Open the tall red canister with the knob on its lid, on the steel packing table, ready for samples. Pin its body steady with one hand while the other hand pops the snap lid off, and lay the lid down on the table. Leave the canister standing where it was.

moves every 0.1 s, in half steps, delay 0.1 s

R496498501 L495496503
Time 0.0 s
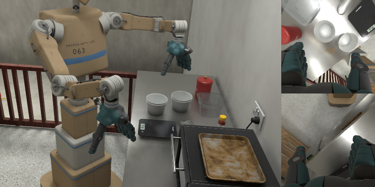C528 R479700518499600500574501568157t500404681i543593684m514593684r486593684l457593684e419662568 L563684686500600500427500432156t500597680i543407683m514407683r486407683l457407683e535638763

L498504510500498500500
L501516518500496498500
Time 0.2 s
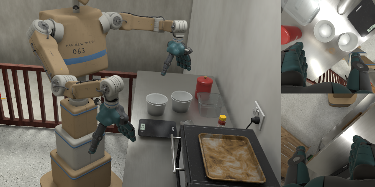C528 R479701517499600500574501568157t500404681i543593684m514593684r486593684l457593684e419662568 L563685687500600500427500432156t500597680i543407683m514407683r486407683l457407683e535638763

L504536533500492498500
L506554548500490498500
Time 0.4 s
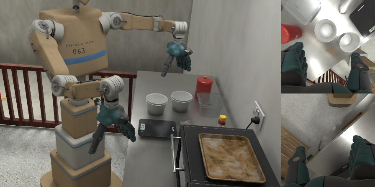C528 R479701517499600500574501568157t500404681i543593684m514593684r486593684l457593684e419662568 L564687688500600500428500431156t500597680i543407683m514407683r486407683l457407683e534638764

L511566561499488496500
R496496501 L516572568499486494500
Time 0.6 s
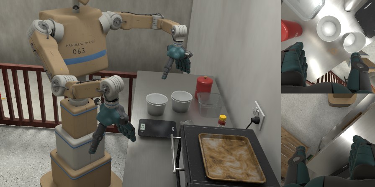C528 R479701518499600500574501568157t500404681i543593684m514593684r486593684l457593684e419662568 L565697695501600500432501427156t500597680i543407683m514407683r486407683l457407683e530632772

L518574570497486493500
L520572571496486491500
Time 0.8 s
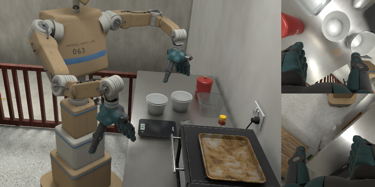C528 R479700518499600500574501568157t500404681i543593684m514593684r486593684l457593684e419662568 L568705703503600500436501423156t500597680i543407683m514407683r486407683l457407683e527628776

L525570574492486488500
L527568576490488486500
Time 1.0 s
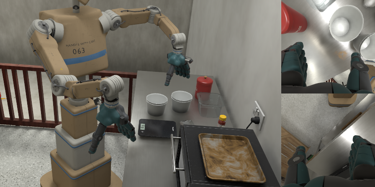C528 R479700518499600500574501568157t500404681i543593684m514593684r486593684l457593684e419662568 L570712708505600498439502421156t500597680i543407683m514407683r486407683l457407683e525625778

L533562577487490481500
L541556577484490477500
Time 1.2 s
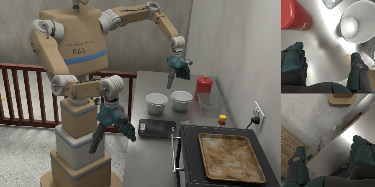C528 R479700517499600500574501568157t500404681i543593684m514593684r486593684l457593684e419662568 L574720716510599494442501418156t500597680i543407683m514407683r486407683l457407683e523620780

L548544572479494472500
L554528563473498467500
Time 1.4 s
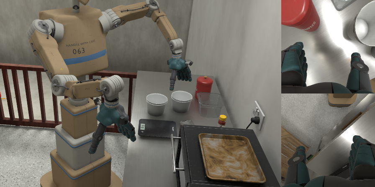C528 R479700518499600500574501568157t500404681i543593684m514593684r486593684l457593684e419662568 L581728725522597485445500416156t500597680i543407683m514407683r486407683l457407683e520614783

L553512554470500464500
L547498543470502462500
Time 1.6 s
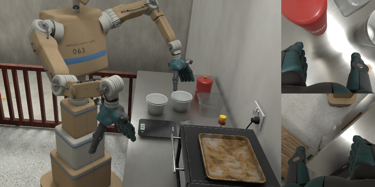C528 R479700518499600500574501568157t500404681i543593684m514593684r486593684l457593684e419662568 L588730730533591475445497417156t500597680i543407683m514407683r486407683l457407683e518612784

L539488533471504460500
L532482528469502456500
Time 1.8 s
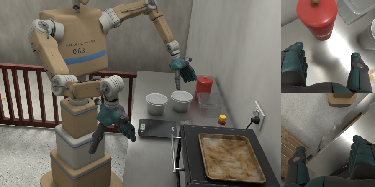C528 R479700518499600500574501568157t500404681i543593684m514593684r486593684l457593684e419662568 L592730733542585467443496418156t500597680i543407683m514407683r486407683l457407683e516613786

L528478527466498451500
L515478517467498449500
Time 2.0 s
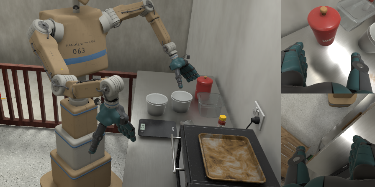C528 R479701517499600501574501568157t500404681i543593684m514593684r486593684l457593684e419662568 L596729736555572458442496419156t500597680i543407683m514407683r486407683l457407683e511617790

L505480507468496450500
L498482500474492455500
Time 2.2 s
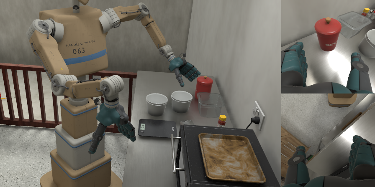C528 R479700518499600500574501568157t500404681i543593684m514593684r486593684l457593684e419662568 L598726738567555450442497419156t500597680i543407683m514407683r486407683l457407683e503626796

L495486495480492462500
L494488491485492471500
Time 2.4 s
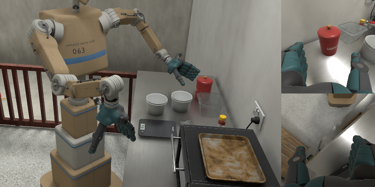C528 R479700518499600500574501568157t500404681i543593684m514593684r486593684l457593684e419661568 L598724738577536448444500417156t500597680i543407683m514407683r486407683l457407683e492642799

L493490493489494480500
L494492497494496489500
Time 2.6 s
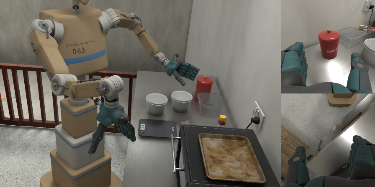C528 R479701517499600500574501568157t500404681i543593684m514593684r486593684l457593684e419661568 L598724737581528449446501416156t500597680i543407683m514407683r486407683l457407683e489648799

hold
L496496499498500500500
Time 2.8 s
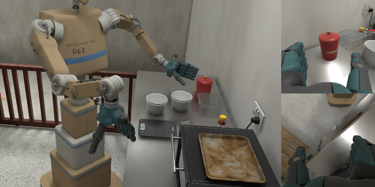C528 R479700517499600500574501568157t500404681i543593684m514593684r486593684l457593684e419661568 L598723737582526449447501415156t500597680i543407683m514407683r486407683l457407683e488649799

hold
hold
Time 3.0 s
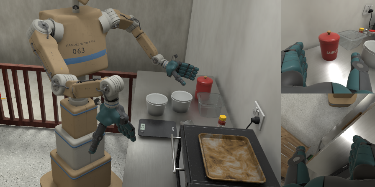C528 R479700518499600500574501568157t500404681i543593684m514593684r486593684l457593684e419662568 L598723737582526449447500415156t500597680i543407683m514407683r486407683l457407683e488650799

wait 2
L496494499
L494492499
L494490499
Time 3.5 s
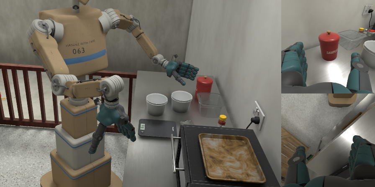C528 R479700518499600500574501568157t500404681i543593684m514593684r486593684l457593684e419662568 L598723737582526449447500415156t500597680i543407683m514407683r486407683l457407683e488650799

hold
hold
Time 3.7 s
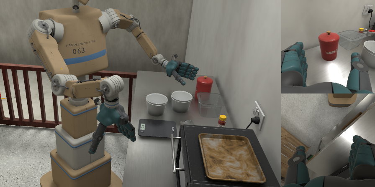C528 R479700518499600500574501568157t500404681i543593684m514593684r486593684l457593684e419662568 L597723737582526449447500415156t500597680i543407683m514407683r486407683l457407683e488649799

L498498498t500499500i500501500m500501500r500501500l500501500
Rt500506500i500494500m500494500r500494500l500494500 L512506490t500494500i500506500m500506500r500506500l500506500
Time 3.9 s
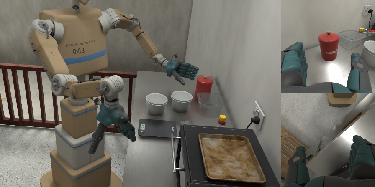C528 R479700518499600500574501568157t500404681i543593684m514593684r486593684l457593684e419662568 L597723737582526449447500415156t500597680i543407683m514407683r486407683l457407683e488649799

Rt500511500i500489500m500489500r500489500l500489500 L528518481t500488500i500512500m500512500r500512500l500512500
Rt500511500i500489500m500489500r500489500l500489500 L545532467t500488500i500512500m500512500r500512500l500512500
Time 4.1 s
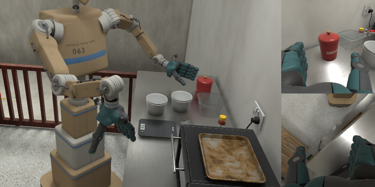C528 R479700518499600500574501568157t500405681i543591684m514591684r486591684l457591684e419662568 L598724736582526448447500415156t500595681i543409684m514409684r486409684l457409684e488651798

Rt500510499i500489500m500489500r500489500l500489500 L556540459t500490500i500511500m500511500r500511500l500511500
Rt500509499i500489500m500489500r500489500l500489500 L558536460t500490499i500511500m500511500r500511500l500511500
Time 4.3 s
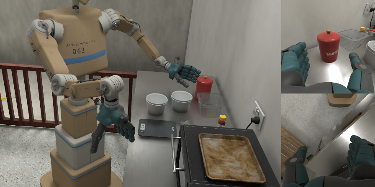C528 R479700518499600500574501568145t500413681i543583684m514583684r486583684l457583684e419662568 L603727733582525448446500416144t500587681i543418684m514418684r486418684l457418684e489658794

Rt500509499i500490499m500490499r500490499l500490499 L553528463t500490500i500511500m500511500r500511500l500511500
Rt500510499i500490499m500490499r500490499l500490499 L544516469502500502500t500490500i500511500m500511500r500511500l500511500
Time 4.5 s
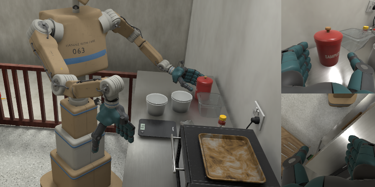C528 R479701517499600500574501568133t500418681i543577684m514577684r486577684l457577684e419662568 L610732728582525448446500416132t500582681i543424684m514424684r486424684l457424684e492667788

Rt500510500i500489500m500489500r500489500l500489500 L537506474t500490500i500511500m500511500r500511500l500511500
Rt500511500i500488500m500488500r500488500l500488500 L526500482t500490500i500511500m500511500r500511500l500511500
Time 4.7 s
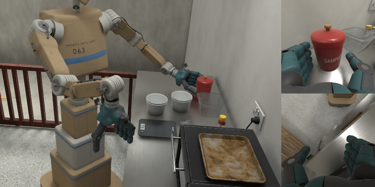C528 R479701517499600500574501568121t500423681i543570683m514570683r486570683l457570683e419662568 L616734724582526448446500416120t500576681i543431684m514431684r486431684l457431684e495672783

Rt500511500i500488500m500488500r500488500l500488500 L517496487500500500500t500490500i500511500m500511500r500511500l500511500
Rt500511500i500495500m500495500r500495500l500495500 L505496493t500490500i500504500m500504500r500504500l500504500
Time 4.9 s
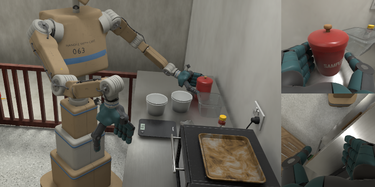C528 R479700517499600500574501568109t500429681i543563684m514563684r486563684l457563684e419662568 L620735722581526448446500416108t500571681i543437684m514437684r486437684l457437684e498674780

Rt500511500i500495500m500495500r500495500l500495500 L498494498t500502500i500498500m500498500r500504500l500504500
Rt500502500i500498500m500498500r500498500l500498500 Lt500497500i500501500m500501500r500501500l500501500
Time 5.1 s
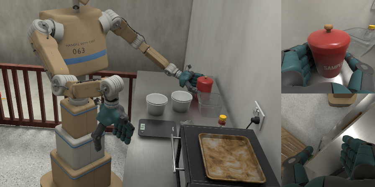C528 R479700517499600500574501568097t500435681i543558684m514558684r486558684l457558684e419662568 L621735721581526448446500416101t500568681i543441684m514441684r486441684l457441684e499675779

Rt500507500i500494500m500494500r500494500l500494500 Lt500489501i500505500m500505500r500505500l500505500
Rt500503500i500498500m500498500r500498500l500498500 Lt500479500i500509500m500509500r500509500l500509500
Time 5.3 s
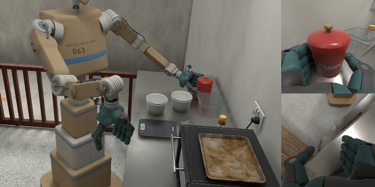C528 R479700517499600500574501568087t500441681i543554684m514554684r486554684l457554684e419662568 L621735721581526448446500416100t500567681i543441684m514441684r486441684l457441684e499674779

Rt500506500i500498500m500498500r500498500l500498500 Lt500478500i500510500m500510500r500509500l500509500
Rt500513499i500495500m500495500r500495500l500495500 Lt500478499i500510499m500510499r500510499l500510499
Rt500501500i500501500m500501500r500501500l500501500 Li500511499m500511499
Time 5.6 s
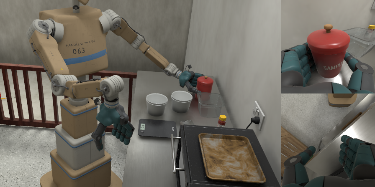C528 R479700517499600500574501568085t500443681i543553684m514553684r486553684l457553684e419662568 L621735721581526448446500416099t500566681i543441684m514441684r486441684l457441684e499674779

hold
Lr500510500
hold
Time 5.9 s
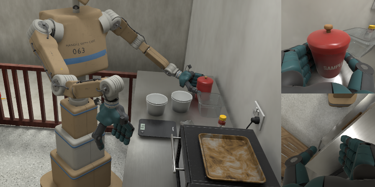C528 R479700517499600500574501568083t500445681i543553684m514553684r486553684l457553684e419662568 L621735721581526448446500416099t500566680i543442683m514442683r486442683l457442683e499674779

hold
R494496501
hold
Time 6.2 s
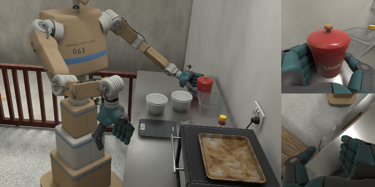C528 R479700518499600500574501568085t500444681i543554684m514554684r486554684l457554684e419662568 L621735721581526448446500416099t500566680i543442683m514442683r486442683l457442683e499674779

R494496501
L494492499
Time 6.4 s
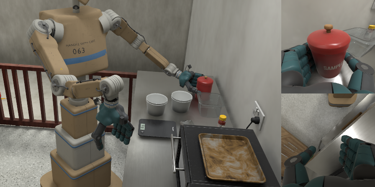C528 R479700518499600500574501568085t500443681i543554684m514554684r486554684l457554684e419662568 L621735722581526448446500416099t500566680i543442683m514442683r486442683l457442683e499674779

hold
L494494499
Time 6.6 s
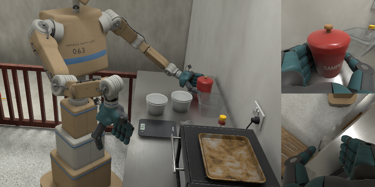C528 R478700518499600500574501568085t500443681i543554684m514554684r486554684l457554684e419662568 L621735721581526448446500416099t500566680i543442683m514442683r486442683l457442683e499674779

Rt500503500i500496500m500496500r500496500l500496500 L492488499
Rt500509500i500491500m500491500r500491500l500491500 L488474500500502498500
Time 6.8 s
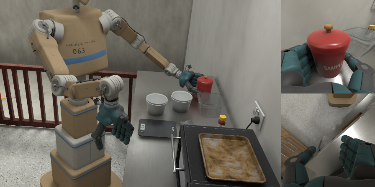C528 R478700518499600500574501568085t500443681i543554684m514554684r486554684l457554684e419662568 L621735721581526448446500416099t500566680i543442683m514442683r486442683l457442683e499674779

R498498502t500511500i500488500m500488500r500488500l500488500 L480456498500506498500
Rt500501500i500499500m500499500r500499500l500499500 L466438496500512498500
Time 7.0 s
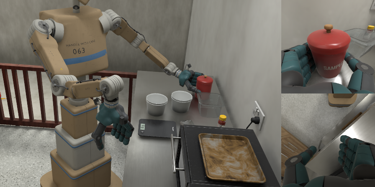C528 R479700517499600500574501568076t500447681i543549684m514549684r486549684l457549684e419662568 L620733721581526447445500416099t500566680i543442683m514442683r486442683l457442683e498673781

Rt500508499i500497500m500497500r500497500l500497500 L451426491500516498500
Rt500503500i500496500m500496500r500496500l500496500 L438420485498520498500
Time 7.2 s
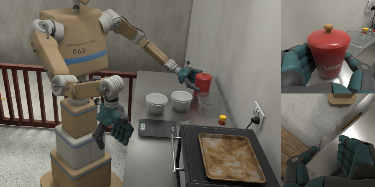C528 R479700518499600500574501568071t500450681i543546684m514546684r486546684l457546684e419662568 L616726721578526443441501419099t500566680i543442683m514442683r486442683l457442683e498667785

Rt500505500 L429420475498522500500
Rt500507499 L426424462498524500500
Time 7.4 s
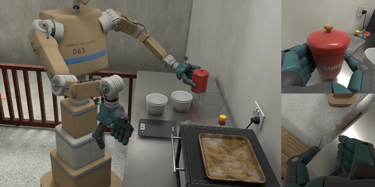C528 R479700518499600500574501568064t500453681i543543684m514543684r486543684l457543684e419662568 L608717719573526436434500425099t500566680i543442683m514442683r486442683l457442683e498652793

Rt500501500i500499500m500499500r500499500l500499500 L428430450498524500500
Rt500501500 L429438440498524498500
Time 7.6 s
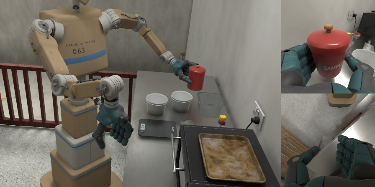C528 R478700518499600500574501568061t500456680i543542684m514542684r486542684l457542684e419662568 L602712715568526432429500429099t500566680i543442683m514442683r486442683l457442683e499646795

L433446433498522498500
L437456423498520500500
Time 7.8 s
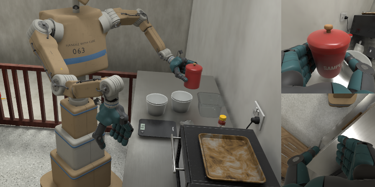C528 R479700518499600500574501568061t500456680i543542684m514542684r486542684l457542684e419662568 L595707708563526427424500435099t500566680i543442683m514442683r486442683l457442683e501637796

L438462418498518500500
L440470414498518498500
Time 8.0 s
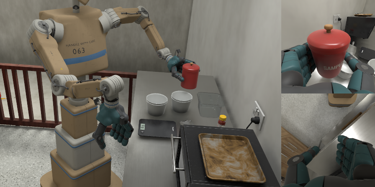C528 R479700518499600500574501568061t500456680i543542684m514542684r486542684l457542684e419662568 L588703700558526422420500440099t500566680i543442683m514442683r486442683l457442683e503632795

L445476413498516498500
L447480411500514500500
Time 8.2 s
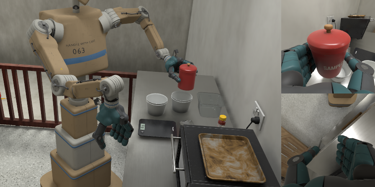C528 R479700518499600500574501568061t500456680i543542684m514542684r486542684l457542684e419662568 L581701688552525418416501446099t500566680i543442683m514442683r486442683l457442683e504634795

L449484410500514500500
L452488408500514500500
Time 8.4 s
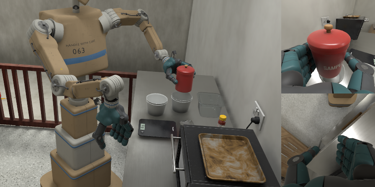C528 R479700518499600500574501568061t500456680i543542684m514542684r486542684l457542684e419662568 L576700678548525416413501451099t500566680i543442683m514442683r486442683l457442683e503641794

L452492408500512500500
L454494406500512500500
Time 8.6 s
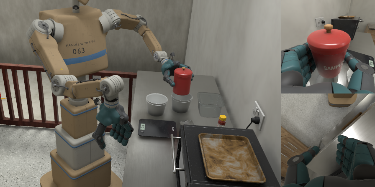C528 R479700518499600500574501568061t500456680i543542684m514542684r486542684l457542684e419662568 L573700671545525414411501454099t500566680i543442683m514442683r486442683l457442683e502647793

L452494406500512500500
L450496404500514502500
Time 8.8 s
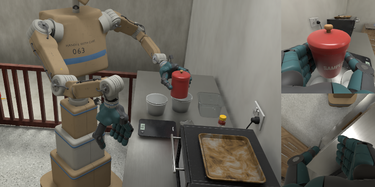C528 R479700518499600500574501568061t500456680i543542684m514542684r486542684l457542684e419662568 L569701661542525413410501457099t500566680i543442683m514442683r486442683l457442683e499659789

R499496504 L453500402500514502500
R506494509498504498500 L455504400500514502500
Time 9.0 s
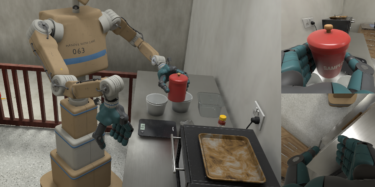C528 R479700518499600500574501568061t500456680i543542684m514542684r486542684l457542684e419662568 L564701650537525411408501462099t500566680i543442683m514442683r486442683l457442683e496671783

R517492517497508495500 L457508403500514500500
R530488528497514493500 L458512405502514500500
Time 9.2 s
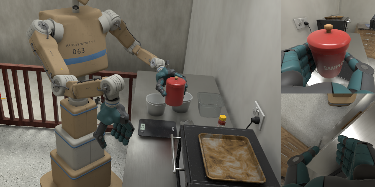C528 R480700519500600499575501566061t500456680i543542684m514542684r486542684l457542684e420662568 L559702640533525409406501466099t500566680i543442683m514442683r486442683l457442683e493684774

R540484536496518491500 L460516405502514502500
R553482544496520489500 L461518403500512502500
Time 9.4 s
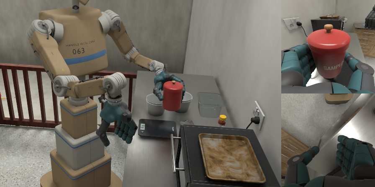C528 R486698523503600497580499560061t500456680i543542684m514542684r486542684l457542684e422664571 L554704627527525407404501472099t500566680i543442683m514442683r486442683l457442683e488698757

R558484549496522489500 L461520403500512502500
R564482552497524491500 L460522405500512502500
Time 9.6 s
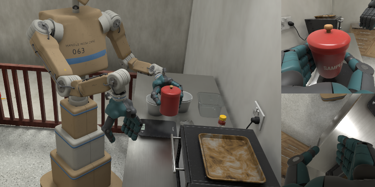C528 R491697526506600496583497555061t500456680i543542684m514542684r486542684l457542684e424665573 L551706619525525406403501475099t500566680i543442683m514442683r486442683l457442683e486701751

R563482554499524494500 L460524405502512500500
R563482554501524496500 L460526405502510502500
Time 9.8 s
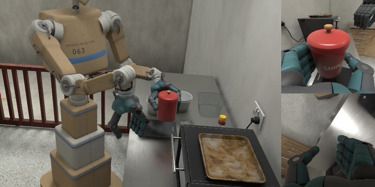C528 R498696532508599494588495547061t500456680i543542684m514542684r486542684l457542684e428665577 L547709609521525405402501479099t500566680i543442683m514442683r486442683l457442683e482707739

R563484554502524498500 L460528405500510502500
R563484556504524499500 L460530407500510500500
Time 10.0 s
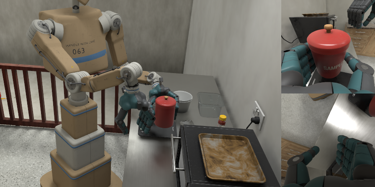C528 R506695538508599493592495539061t500456680i543542684m514542684r486542684l457542684e433663581 L544712599517525405402500482099t500566680i543442683m514442683r486442683l457442683e479710728

R559484557504524501500 L460532407502510500500
R557484557506524503500 L460536409502510502500
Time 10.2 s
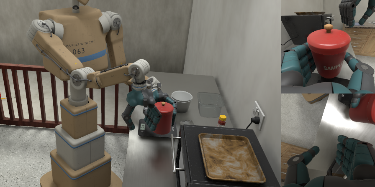C528 R514693545507600494596495527061t500456680i543542684m514542684r486542684l457542684e441657586 L539716586513525404401501487099t500566680i543442683m514442683r486442683l457442683e475711713

R553486556506522503500 L459538411500508502500
R543488553506520503500 L462540420500508500500
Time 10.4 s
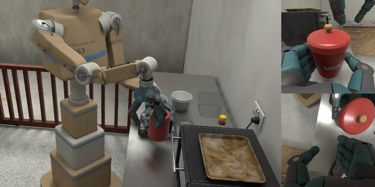C528 R520692549505600495598496521061t500456680i543542684m514542684r486542684l457542684e444654587 L536720579510525404401501489099t500566680i543442683m514442683r486442683l457442683e474711709

R535490545506518503500 L466540431502508500500
R524490537506514503500 L473540448
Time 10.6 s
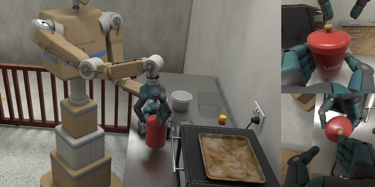C528 R525691555503600497599498513061t500456680i543542684m514542684r486542684l457542684e448648590 L533724571508525403400501492099t500566680i543442683m514442683r486442683l457442683e473710701

R515490529504512503500 L479534462500504502500
R506492521504508503500 L484528477
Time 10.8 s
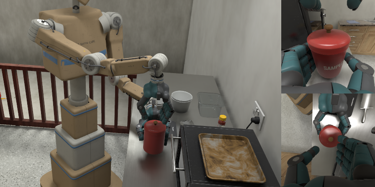C528 R528691558501600498600499508061t500456680i543542684m514542684r486542684l457542684e451642592 L531729566506525403400501494099t500566680i543442683m514442683r486442683l457442683e473709696

R501494516502504500500 L490520488502502500500
L492510497
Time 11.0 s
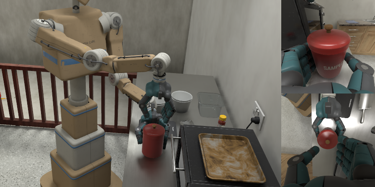C528 R529690560499600500600501505061t500456680i543542684m514542684r486542684l457542684e453637593 L530732563505525403400500495099t500566680i543442683m514442683r486442683l457442683e474708694

hold
hold
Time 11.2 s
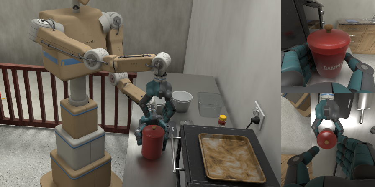C528 R530690560500600499600500505061t500456680i543542684m514542684r486542684l457542684e453637594 L530733563505526403400500495099t500566680i543442683m514442683r486442683l457442683e474708693

hold
L496496499
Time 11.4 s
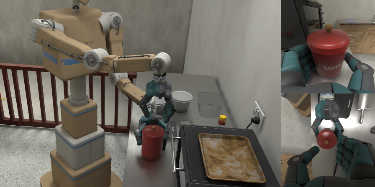C528 R530690560500600500600500505061t500456680i543542684m514542684r486542684l457542684e453637593 L530733563505526403400500495099t500566680i543442683m514442683r486442683l457442683e474708693

hold
L498498500
hold
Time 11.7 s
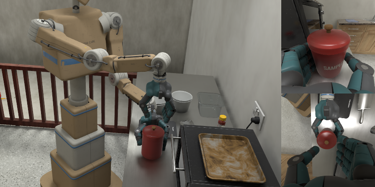C528 R530690560500600500600500505061t500456680i543542684m514542684r486542684l457542684e453637593 L530733563505526403400500495099t500566680i543442683m514442683r486442683l457442683e474708693

hold
L496494501
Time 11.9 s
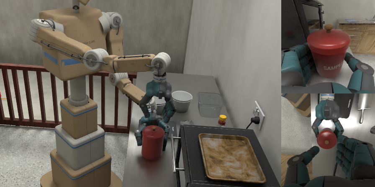C528 R530690560500600499600500505061t500456680i543542684m514542684r486542684l457542684e453637593 L530733563505526404400500495099t500566680i543442683m514442683r486442683l457442683e475708693

hold
L496498501
L496502501
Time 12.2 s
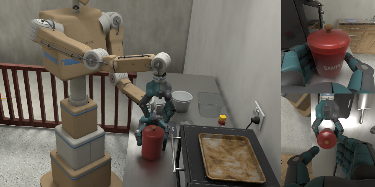C528 R530690560500600500600500505061t500456680i543542684m514542684r486542684l457542684e453637593 L530733563505526404400500495099t500566680i543442683m514442683r486442683l457442683e474708693

L496506501
L498506502
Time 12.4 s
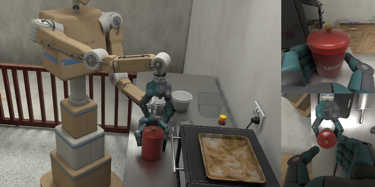C528 R530690560500600500600500505061t500456680i543542684m514542684r486542684l457542684e453637593 L530734563505526404400500495099t500566680i543442683m514442683r486442683l457442683e474708693

L498508502
L496494501
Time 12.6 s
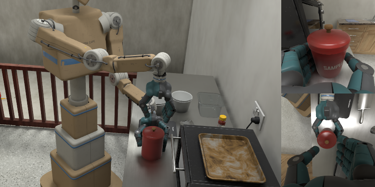C528 R530690560500600499600500505061t500456680i543542684m514542684r486542684l457542684e453637593 L530735563505525403400500495099t500566680i543442683m514442683r486442683l457442683e475708693

L495494503
hold
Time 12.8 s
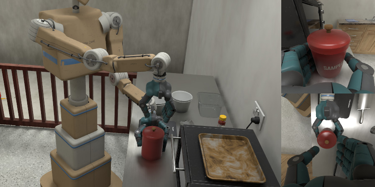C528 R530690560500600499600500505061t500456680i543542684m514542684r486542684l457542684e453637593 L530735563505526404400500495099t500566680i543442683m514442683r486442683l457442683e475708693

hold
hold
hold
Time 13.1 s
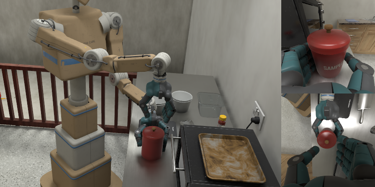C528 R530690560500600500600500505061t500456680i543542684m514542684r486542684l457542684e453637593 L530735563505526404400500495099t500566680i543442683m514442683r486442683l457442683e475708693

R487510504t500503500i500496500m500496500r500496500l500496500
R485524503t500509500i500491500m500491500r500491500l500491500
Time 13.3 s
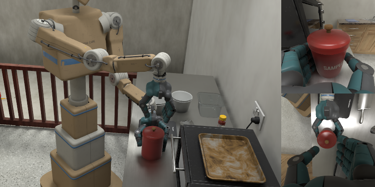C528 R530691560500600499600500505061t500456680i543542684m514542684r486542684l457542684e453637593 L530735563505526404400500495099t500566680i543442683m514442683r486442683l457442683e475708693

R486534501t500512500i500488500m500488500r500488500l500488500
R486538501t500512500i500489500m500489500r500489500l500489500
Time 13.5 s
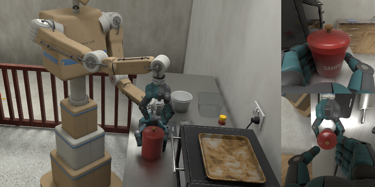C528 R529694560500600499600500505051t500459680i543536684m514536684r486536684l457536684e452639593 L530735563505526404400500495099t500566680i543442683m514442683r486442683l457442683e475708693

R486538501t500503499i500498499m500498499r500498499l500498499
R486536501t500510498i500496499m500496499r500496499l500496499
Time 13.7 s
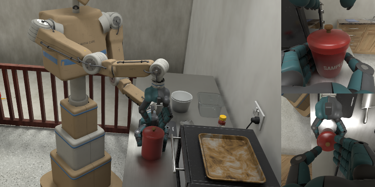C528 R528700560500600500600500505038t500466680i543530684m514530684r486530684l457530684e452643594 L530735563505526404400500495099t500566680i543442683m514442683r486442683l457442683e475708693

R487530502500500500500t500504500i500497500m500497500r500497500l500497500
R489526504t500506499i500497500m500497500r500497500l500497500
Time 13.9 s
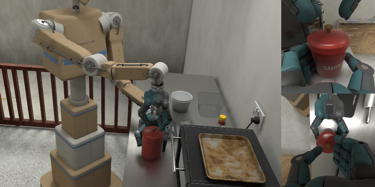C528 R528703560500600500600500505035t500468680i543529683m514529683r486529683l457529683e451644594 L530735563505526404400500495099t500566680i543442683m514442683r486442683l457442683e475708693

R491520504t500500501i500499501m500499501r500499501l500499501
R489520504t500504499i500498500m500498500r500498500l500498500
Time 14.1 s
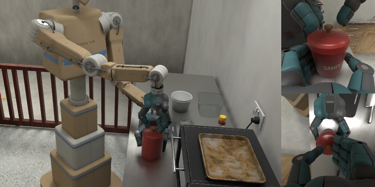C528 R528706560500600500600500505031t500471680i543527683m514527683r486527683l457527683e451645594 L530735563505526404400500495099t500566680i543442683m514442683r486442683l457442683e475708693

R491514503t500499501i500499500m500499500r500499500l500499500
R491510504
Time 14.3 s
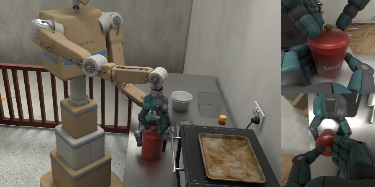C528 R527709560500600500600500505030t500471680i543526684m514526684r486526684l457526684e451646594 L530735563505526404400500495099t500566680i543442683m514442683r486442683l457442683e475708693

Ri500501500m500501500r500501500l500501500
R489500504502500500500
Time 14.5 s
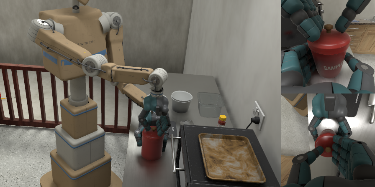C528 R528709559500600500600500505030t500471680i543526683m514526683r486526683l457526683e451645594 L530735563505526404400500495099t500566680i543442683m514442683r486442683l457442683e475708693

hold
hold
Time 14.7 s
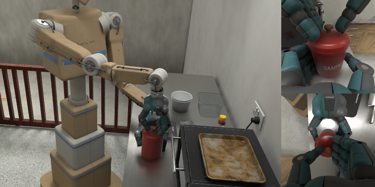C528 R528709559500600500600500505031t500470680i543526683m514526683r486526683l457526683e451644594 L530735563505526404400500495099t500566680i543442683m514442683r486442683l457442683e475708693

R487502506t500503500i500498500m500498500r500498500l500498500
Rt500508500i500492500m500492500r500492500l500492500
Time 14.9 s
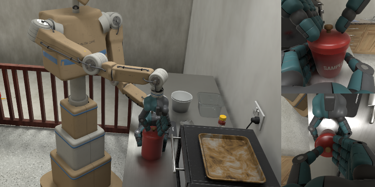C528 R528709559500600500600500505031t500470680i543526683m514526683r486526683l457526683e452644594 L530735563505526404400500495099t500566680i543442683m514442683r486442683l457442683e475708693

R487500506t500512500i500488500m500488500r500488500l500488500
Rt500513500i500488500m500488500r500488500l500488500
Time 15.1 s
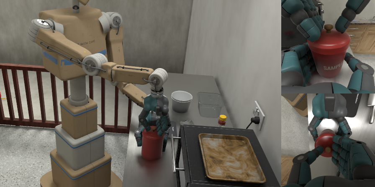C528 R528709560500600500600500505027t500471681i543524684m514524684r486524684l457524684e451644594 L530735563505526404400500495099t500566680i543442683m514442683r486442683l457442683e475708693

Rt500510497i500497499m500497499r500497499l500497499
R491502504t500517493i500496498m500496498r500496498l500496498
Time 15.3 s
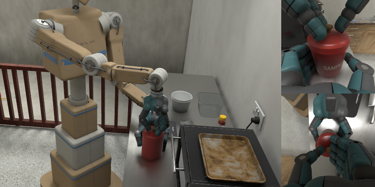C528 R528709560499600500600501505017t500475682i543517684m514517684r486517684l457517684e452644594 L530735563505526404400500495099t500566680i543441683m514441683r486442683l457442683e475708693

Rt500523490i500493497m500493497r500493497l500493497
Ri500493497m500493497r500493497l500493497
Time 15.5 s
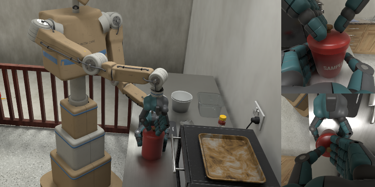C528 R528709560499600500600501505009t500481679i543516683m514516683r486516683l457516683e452643594 L530735563505526404400500495099t500566680i543442683m514441683r486442683l457442683e475708693

Ri500494498m500493498r500493498l500494498
Ri500494498l500494498
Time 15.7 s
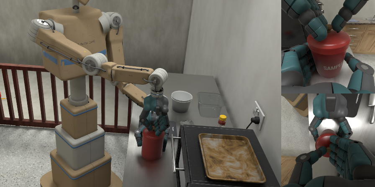C528 R528709559499600500600501505008t500482678i543516682m514516682r486516683l457516682e451644594 L530735563505526404400500495099t500566680i543442683m514441683r486442683l457442683e475708693

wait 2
R491496504
R491492504
R491484504
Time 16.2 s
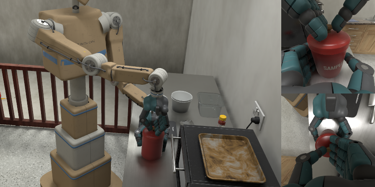C528 R528709560500600500600500505008t500482678i543515683m514515683r486515683l457515683e451644594 L530734563505526404400500495099t500566680i543442683m514441683r486442683l457442683e475708693

R489476504
R489468504
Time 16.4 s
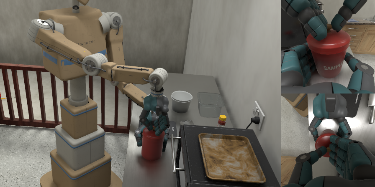C528 R528708560499600501600501505008t500482678i543516683m514516683r486516683l457516683e451644594 L530735563505526404400500495099t500566680i543442683m514442683r486442683l457442683e475708693

R489462504
R489454504
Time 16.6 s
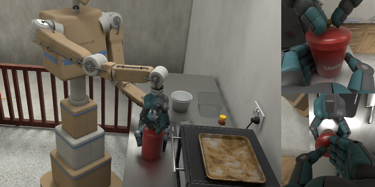C528 R528706560500600501600500505008t500482678i543516683m514516683r486516683l457516683e451644594 L530735563505526404400500495099t500566680i543442683m514441683r486442683l457442683e475708693

R489450504
R491456503
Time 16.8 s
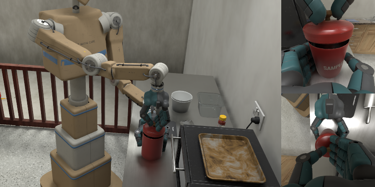C528 R528701560500600500600500505008t500482678i543516683m514516683r486516683l457516683e451643594 L530735563505526404400500495099t500566680i543442683m514441683r486442683l457442683e475708693

R491464503
R489476504500500500500
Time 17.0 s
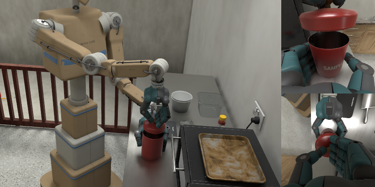C528 R528696560500600500600500505008t500482678i543516683m514516683r486516683l457516683e452642593 L530735563505526404400500495099t500566680i543442683m514441683r486442683l457442683e475708693

R491484504
R491492504
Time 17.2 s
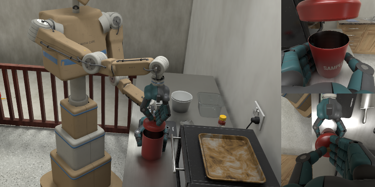C528 R528694560500600500600500505008t500482678i543516683m514516683r486516683l457516683e452641593 L530735563505526404400500495099t500566680i543442683m514441683r486442683l457442683e475708693

hold
hold
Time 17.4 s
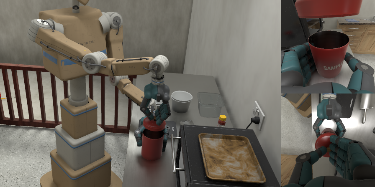C528 R528693560500600500600500505008t500482678i543516683m514516683r486516683l457516683e452641593 L530735563505526404400500495099t500566680i543442683m514441683r486442683l457442683e475708693

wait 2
R489496504
R487496504
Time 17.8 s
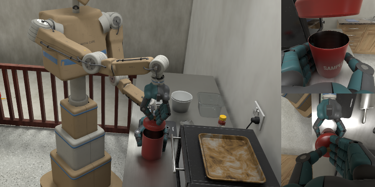C528 R528693560500600500600500505008t500482678i543516683m514516683r486516683l457516683e452641593 L530735563505526404400500495099t500566680i543442683m514441683r486442683l457442683e475708693

R489496504
R491496504
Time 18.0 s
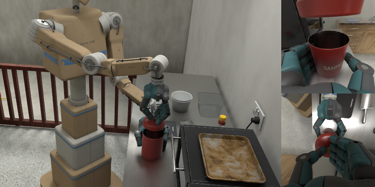C528 R527693560500600500600500505008t500482678i543516683m514516683r486516683l457516683e451642593 L530735563505526404400500495099t500566680i543442683m514441683r486442683l457442683e475708693

hold
hold
L506488501500496500500
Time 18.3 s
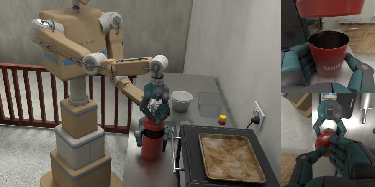C528 R527693560500600500600500505008t500482678i543516683m514516683r486516683l457516683e451642593 L530735563505526404400500495099t500566680i543442683m514441683r486442683l457442683e475708693

L520480504500490500500
L544474514502486498500
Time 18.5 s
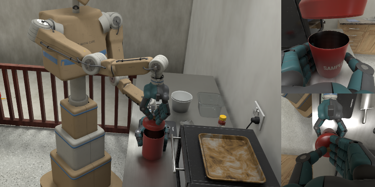C528 R527693560500600500600500505008t500482678i543516683m514516683r486516683l457516683e451642593 L531734563507526404400500493099t500566680i543442683m514442683r486442683l457442683e475708693

L564476526507484497500
L583476537507484497500
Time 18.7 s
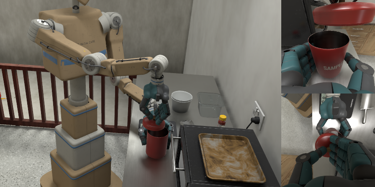C528 R527693560500600500600500505008t500482678i543516683m514516683r486516683l457516683e451642593 L537732565512527405401501487099t500566680i543442683m514442683r486442683l457442683e475708694

Rt500515494m500492497r500492497 L587478546505484497500
L581472557502484498500
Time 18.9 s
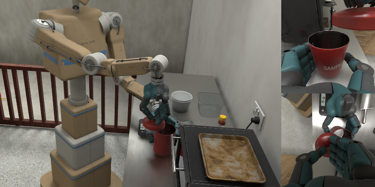C528 R527693560500600500600500505008t500482678i543516683m514516683r486516683l457516683e451642593 L547730569518530406402502482099t500566680i543442683m514442683r486442683l457442683e480707696

L571464566500484500500
L556454575496486501500
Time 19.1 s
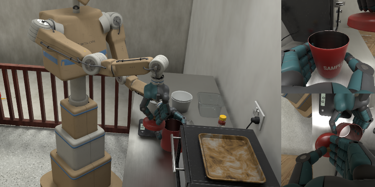C528 R527693560500600500600500505008t500482678i543516683m514516683r486516683l457516683e451642593 L558726578525530408403502475099t500566680i543442683m514442683r486442683l457442683e486707703

L544450581494488499500
L537450588494490499500
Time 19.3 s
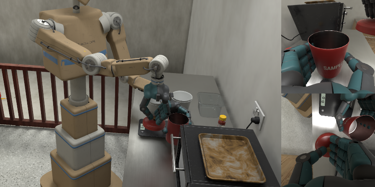C528 R527693560500600500600500505008t500482678i543516683m514516683r486516683l457516683e451643593 L563721587528529409404501471099t500566680i543442683m514442683r486442683l457442683e488707711

L534452592496490499500
L530458595496492499500
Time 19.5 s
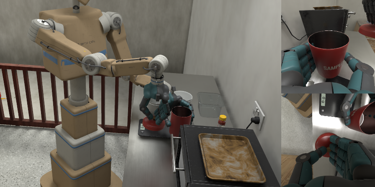C528 R527693560500600500600500505008t500482678i543516683m514516683r486516683l457516683e451642593 L566717594531528409405500468099t500566680i543442683m514442683r486442683l457442683e490707715

L525460596496492499500
L523462598496492499500
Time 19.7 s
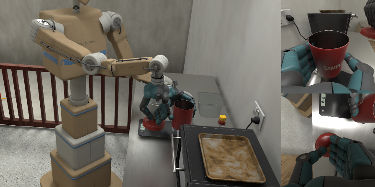C528 R527693560500600500600500505008t500482678i543516683m514516683r486516683l457516683e451642593 L570713607534527410407500465099t500566680i543442683m514442683r486442683l457442683e493705731

L521462599498492498500
L518466601498492498500
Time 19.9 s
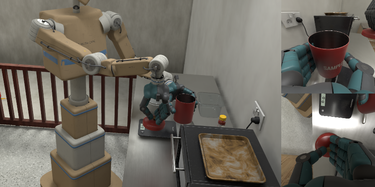C528 R527693560500600500600500505008t500482678i543516683m514516683r486516683l457516683e451642593 L572710615536526410407499463099t500566680i543442683m514442683r486442683l457442683e494703736

L518468603498492500500
L518472605500492500500
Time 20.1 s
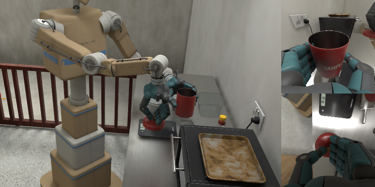C528 R527693560500600500600500505008t500482678i543516683m514516683r486516683l457516683e451642593 L574707626538526411408499460099t500566680i543442683m514442683r486442683l457442683e496698748

L517472607500492498500
R490500500500502500500 L517474607498490498500
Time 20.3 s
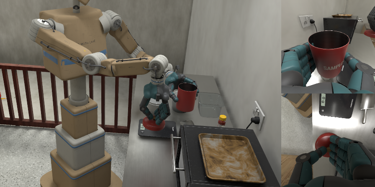C528 R527693560500600500600500505008t500482678i543516683m514516683r486516683l457516683e451642592 L577704640541526413410499457099t500566680i543442683m514442683r486442683l457442683e500686766

R486504498500506500500 L515478608498490498500
R485512495500508498500 L513480606500490498500
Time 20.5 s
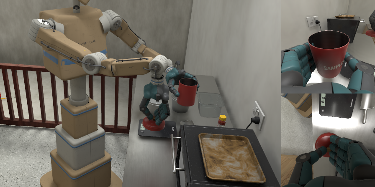C528 R527694560499600500600501504008t500482678i543516683m514516683r486516683l457516683e451642592 L579702649544526414411499455099t500566680i543442683m514442683r486442683l457442683e501681772

R483518491500510498500 L515480606501490496500
R482526489500512498500 L513482606501490496500
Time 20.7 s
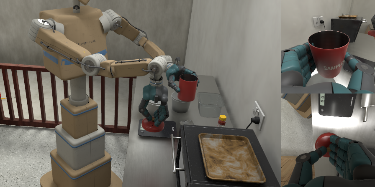C528 R525696559500600501600500499008t500482678i543516683m514516683r486516683l457516683e450645592 L581701663547526416413500451099t500566680i543442683m514442683r486442683l457442683e503661785

R482536487500514500500 L513488606498490498500
R482544487500516498500 L512492604498490498500
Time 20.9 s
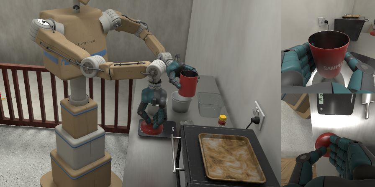C528 R525699558500600501600500495008t500482678i543516683m514516683r486516683l457516683e449646591 L583700672549526417414500449099t500566680i543442683m514442683r486442683l457442683e504654789

R484550487498516498500 L514496602498492500500
R486552487498514498500 L520502601498490500500
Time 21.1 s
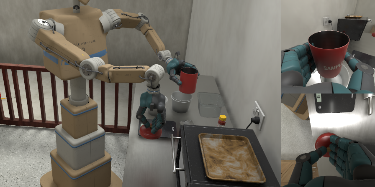C528 R523705556501600501599500489008t500482678i543516683m514516683r486516683l457516683e448648591 L585700683552526418415500447099t500566680i543442683m514442683r486442683l457442683e504643792

R488554490499514496500 L528508603500486498500
R490554490499512496500 L535518600500484498500
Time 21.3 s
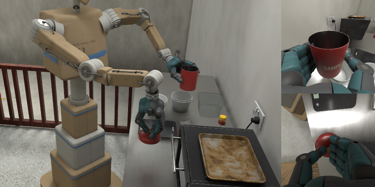C528 R523713554502600500598498482008t500482678i543516683m514516683r486516683l457516683e446652591 L589702696555526421418499443099t500566680i543442683m514442683r486442683l457442683e505632794

R489554492499510496500 L542526595500482498500
R491550496497510495500 L550538584500478498500
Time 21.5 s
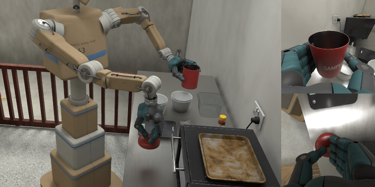C528 R522718553502600500598498479008t500482678i543516683m514516683r486516683l457516683e446653591 L592704703559525423421499439099t500566680i543442683m514442683r486442683l457442683e504632795

R490548498497508495500 L554544573500478498500
R492542499499506496500 L561554558500476498500
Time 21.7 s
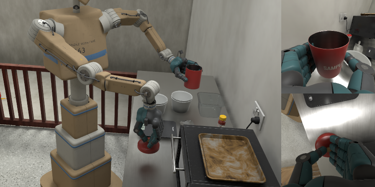C528 R522724553504600499597496476008t500482678i543516683m514516683r486516683l457516683e445656591 L598709712564525428425499433099t500566680i543442683m514442683r486442683l457442683e501638796

R492538501498506498500 L563562544502474500500
R492532501498504498500 L562564528502476500500
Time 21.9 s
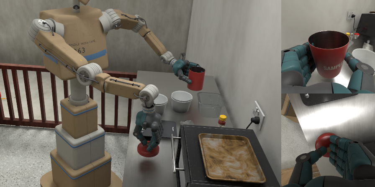C528 R522728552505600499596495474008t500482678i543516683m514516683r486516683l457516683e444657592 L606716718570525433431500427099t500566680i543442683m514442683r486442683l457442683e498647794

R491528503501504496500 L556562518502478500500
R491522503 L543554510502480500500
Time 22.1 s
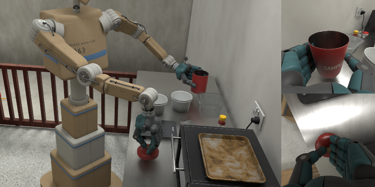C528 R522732552505600498596494472008t500482678i543516683m514516683r486516683l457516683e444658592 L613723720575525439437500422099t500566680i543442683m514442683r486442683l457442683e498658790

R491516504498502498500 L531544506502484500500
R491508504498502498500 L520532502502490500500
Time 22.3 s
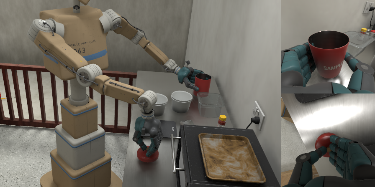C528 R522735552506600498596494471008t500482678i543516683m514516683r486516683l457516683e444659592 L618729721579525444442500418099t500566680i543442683m514442683r486442683l457442683e498667785

R491508504 L510522500500492500500
R493500503 L502512500
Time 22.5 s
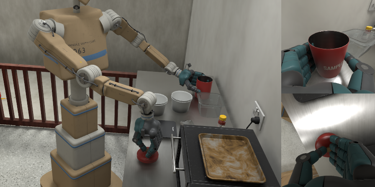C528 R521737552507600498595493470008t500482678i543516683m514516683r486516683l457516683e443660593 L621733722580526446445500417099t500566680i543442683m514442683r486442683l457442683e498672781

L496504499
Rt500514495
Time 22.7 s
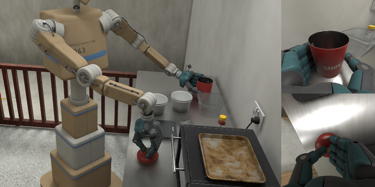C528 R522737552507600498595493470008t500482678i543516683m514516683r486516683l457516683e444659592 L621735722581525448446500416099t500566680i543442683m514442683r486442683l457442683e498674779

L494496501
hold
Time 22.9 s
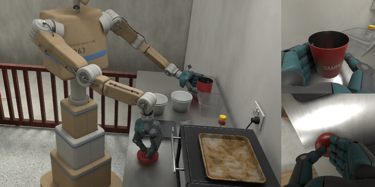C528 R522737552507600498595493470008t500482679i543516683m514516683r486516683l457516683e444659592 L621735721581526448446499416099t500566680i543442683m514442683r486442683l457442683e499674779

hold
L494492499
hold
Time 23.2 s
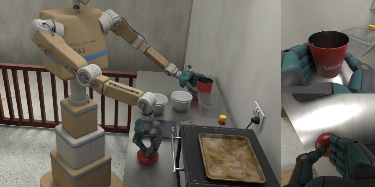C528 R522737552507600498595493470008t500483679i543516683m514516683r486516683l457516683e444659592 L621735722581526448446499416099t500566680i543442683m514441683r486442683l457442683e499675779

hold
hold
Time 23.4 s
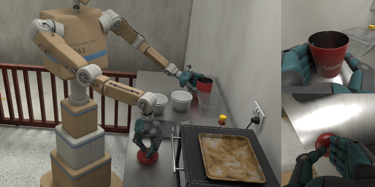C528 R522737552507600498595493470008t500483679i543516683m514516683r486516683l457516683e444659592 L621735722581526448446499416099t500566680i543442683m514442683r486442683l457442683e499674779

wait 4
Lt500479500i500509500m500510500r500509500l500509500
R491498503i500493497m500491496r500491496l500493497 Lt500490500i500504500m500505500r500504500l500504500
R491502503 Lt500501500i500499500m500499500r500499500l500499500
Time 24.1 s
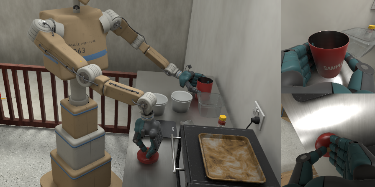C528 R522737552507600498595493470008t500483679i543516683m514516683r486516683l457516683e444659593 L621735722581526448446500416099t500566680i543442683m514441683r486442683l457442683e499674779

R491504504
R491504504 Lt500501500i500498500m500498500r500498500l500498500
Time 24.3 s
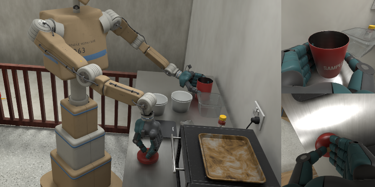C528 R522738552507600498595493470007t500482679i543515682m514515682r486515682l457515682e444658592 L621735722581526448446500416101t500567680i543441683m514441683r486441683l457441683e499674779

R491506504 Lt500502500i500498500m500498500r500498500l500498500
R489492504 Lt500503500i500497500m500497500r500497500l500497500
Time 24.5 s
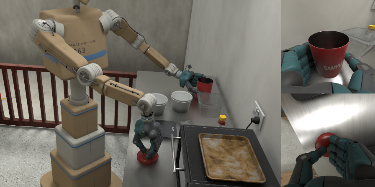C528 R522739552507600498595493470007t500483679i543515682m514515682r486515682l457515682e445658592 L621735722581526448446500416103t500568680i543440683m514440683r486440683l457440683e499674779

R489492504 Lt500509500i500488500m500488500r500490500l500490500
Lt500514500i500485500m500484500r500485500l500485500
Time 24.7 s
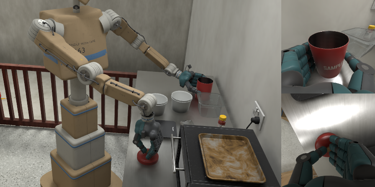C528 R522739552506600498595493470006t500483679i543515682m514515682r486515682l457515682e445657592 L621735722581526448446500416105t500569680i543438683m514438683r486438683l457438683e499674779

Lt500515500i500487500r500487500l500487500
Lt500516501i500482500m500482500r500482500l500482500
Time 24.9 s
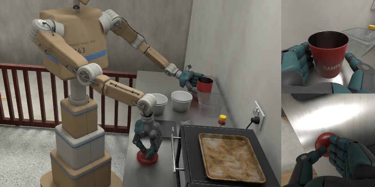C528 R522739552506600498595493470006t500483679i543515682m514515682r486515682l457515682e445657592 L621735721581526448446500416119t500575680i543430684m514430684r486430684l457430684e499674779

Lt500513501i500486501m500486501r500486501l500486501
hold
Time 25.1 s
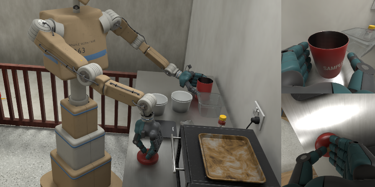C528 R522739552507600498595493470006t500483679i543515682m514515682r486515682l457515682e445658592 L621735721581526448446500416138t500585681i543421684m514421684r486421684l457421684e499674779

Li500495500m500495500r500495500l500495500
Rt500513495i500495498m500493497r500493497l500495498 Lt500505499i500494499m500494499r500494499l500494499
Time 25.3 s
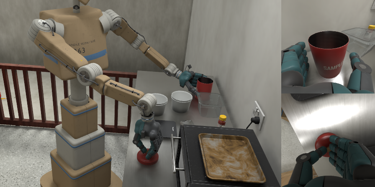C528 R522739552507600498595493470006t500483679i543515682m514515682r486515682l457515682e445658592 L621735722581526448446500416154t500592681i543412684m514412684r486412684l457412684e499674779

Rt500506498i500498499m500497499r500497499l500498499 L487492504
R491492504t500499500i500501500m500501500r500501500l500501500 L478488508
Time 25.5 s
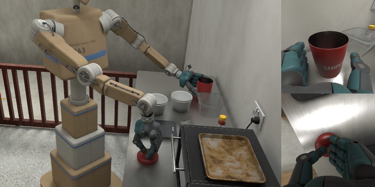C528 R522739552507600498595493470006t500483679i543515682m514515682r486515682l457515682e445658592 L621735722581526448446500416156t500594681i543409684m514409684r486409684l457409684e499674779

Ri500501500m500501500r500501500l500501500 L467482516
Rt500498500i500502500m500502500r500502500l500502500 L455478522
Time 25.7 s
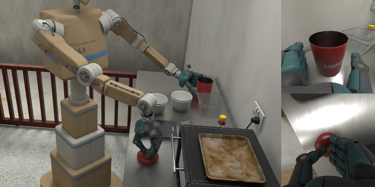C528 R522739552506600498595493470009t500481679i543516682m514516682r486516682l457516682e445658592 L619734723581526448446500416156t500596680i543406683m514406683r486406683l457406683e496672783

R491490504499500496500t500498500i500502500m500502500r500502500l500502500 L446472531
R491482504497500493500t500496500i500504500m500504500r500504500l500504500 L439462536
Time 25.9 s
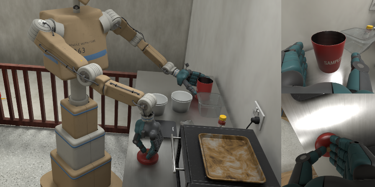C528 R522739552507600498595493470011t500481679i543517682m514517682r486517682l457517682e443660593 L614733726581526448446500416156t500597680i543406683m514406683r486406683l457406683e494668787

R489476504494500489500t500489501i500510501m500510501r500510501l500510501 L432452539
R491466503491500484500t500484501i500516501m500516501r500516501l500515501 L430444540
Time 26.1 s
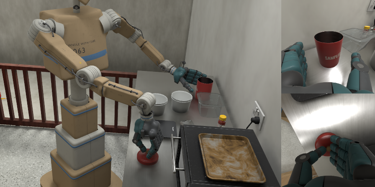C528 R522737552509600497595491470013t500480679i543518682m514518682r486518682l457518682e442663593 L610730729581526448446500416156t500597680i543406683m514406683r486406683l457406683e492664790

R491458503489500480500t500481501i500517501m500517501r500517501l500517501 L435438535
R496450501488500477500i500512500m500512500r500512500l500512500 L446436529
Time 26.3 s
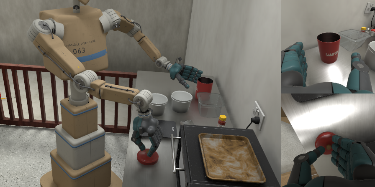C528 R521734552515599494594484471028t500473680i543526683m514526683r486526683l457526683e438671596 L602725734581526448446500416156t500597680i543406683m514406683r486406683l457406683e490654796

R503446496486500475500i500507500m500507500r500507500l500507500 L457442523
R509444494485500471500 L466450518
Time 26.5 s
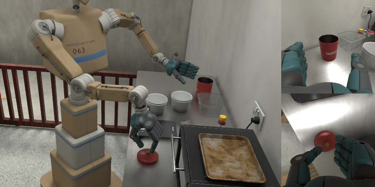C528 R521729552523597489593475472047t500463680i543536684m514536684r486536684l457536684e434678599 L596719737581527448446500416156t500597680i543406683m514406683r486406683l457406683e490642800

R512446490483502470500 L476462512
R512450490484502475500 L481470507
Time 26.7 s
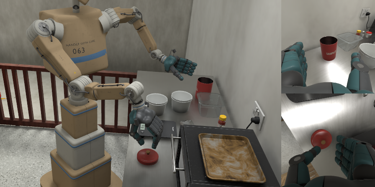C528 R523722551536592482588461474053t500460680i543538684m514538684r486538684l457538684e430685604 L592714740581527448446500416156t500597680i543406683m514406683r486406683l457406683e493630801

R512454492487500479500 L487480504
R509462494489500482500 L493488503498500498500
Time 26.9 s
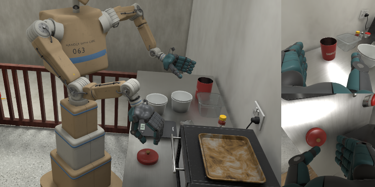C528 R524718550542588478585453476054t500459680i543538684m514538684r486538684l457538684e429686606 L591712741581527448446500416156t500597680i543406683m514406683r486406683l457406683e493627801

R505472495493500484500
R503480496496500489500
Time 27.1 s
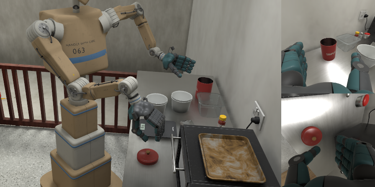C528 R526714550548584475582447478054t500459680i543539684m514539684r486539684l457539684e428687607 L590711741581526448446500416156t500597680i543406683m514406683r486406683l457406683e494626801

R500488498497500493500
R498494500
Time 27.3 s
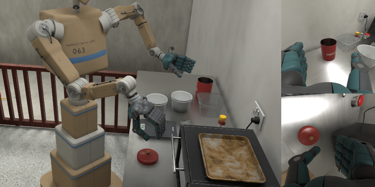C528 R527712549551582473579443479054t500459680i543539684m514539684r486539684l457539684e427688608 L590711741581526448446499416156t500597680i543406683m514406683r486406683l457406683e493627801

hold
hold
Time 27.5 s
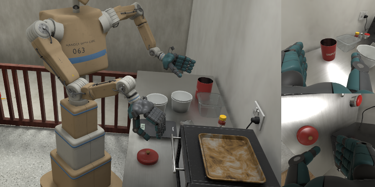C528 R527712549552581473579442479054t500459680i543539684m514539684r486539684l457539684e427689608 L590711741581525448446499416156t500597680i543406683m514406683r486406683l457406683e493627801

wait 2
R498496500
R500496498
hold
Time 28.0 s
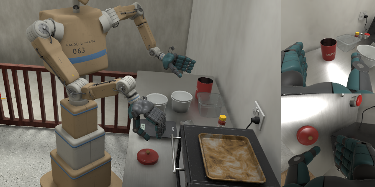C528 R527712549552581473579442479054t500459680i543539684m514539684r486539684l457539684e427688608 L590711741581525448446499416156t500597680i543406683m514406683r486406683l457406683e493627801

hold
hold
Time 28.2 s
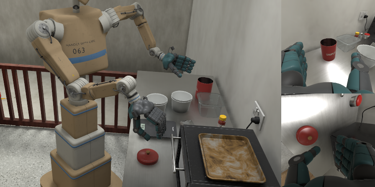C528 R527712549552581473579442479054t500459680i543539684m514539684r486539684l457539684e427688608 L590711741581525448446499416156t500597680i543406683m514406683r486406683l457406683e493627801

L496494499
hold
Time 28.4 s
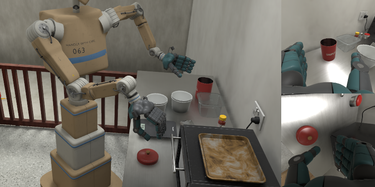C528 R527712549552581473579442479054t500459680i543539684m514539684r486539684l457539684e427688608 L590711741581525448446499416156t500597680i543406683m514406683r486406683l457406683e493627801

hold
hold
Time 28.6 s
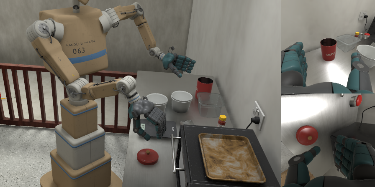C528 R527712549552581473579442479054t500459680i543539684m514539684r486539684l457539684e427688608 L590711741581525448446499416156t500597680i543406683m514406683r486406683l457406683e493627801

hold
hold
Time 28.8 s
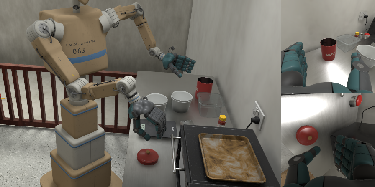C528 R527712549552581473579442479054t500459680i543539684m514539684r486539684l457539684e427688608 L590711741581525448446499416156t500597680i543406683m514406683r486406683l457406683e493627801

done
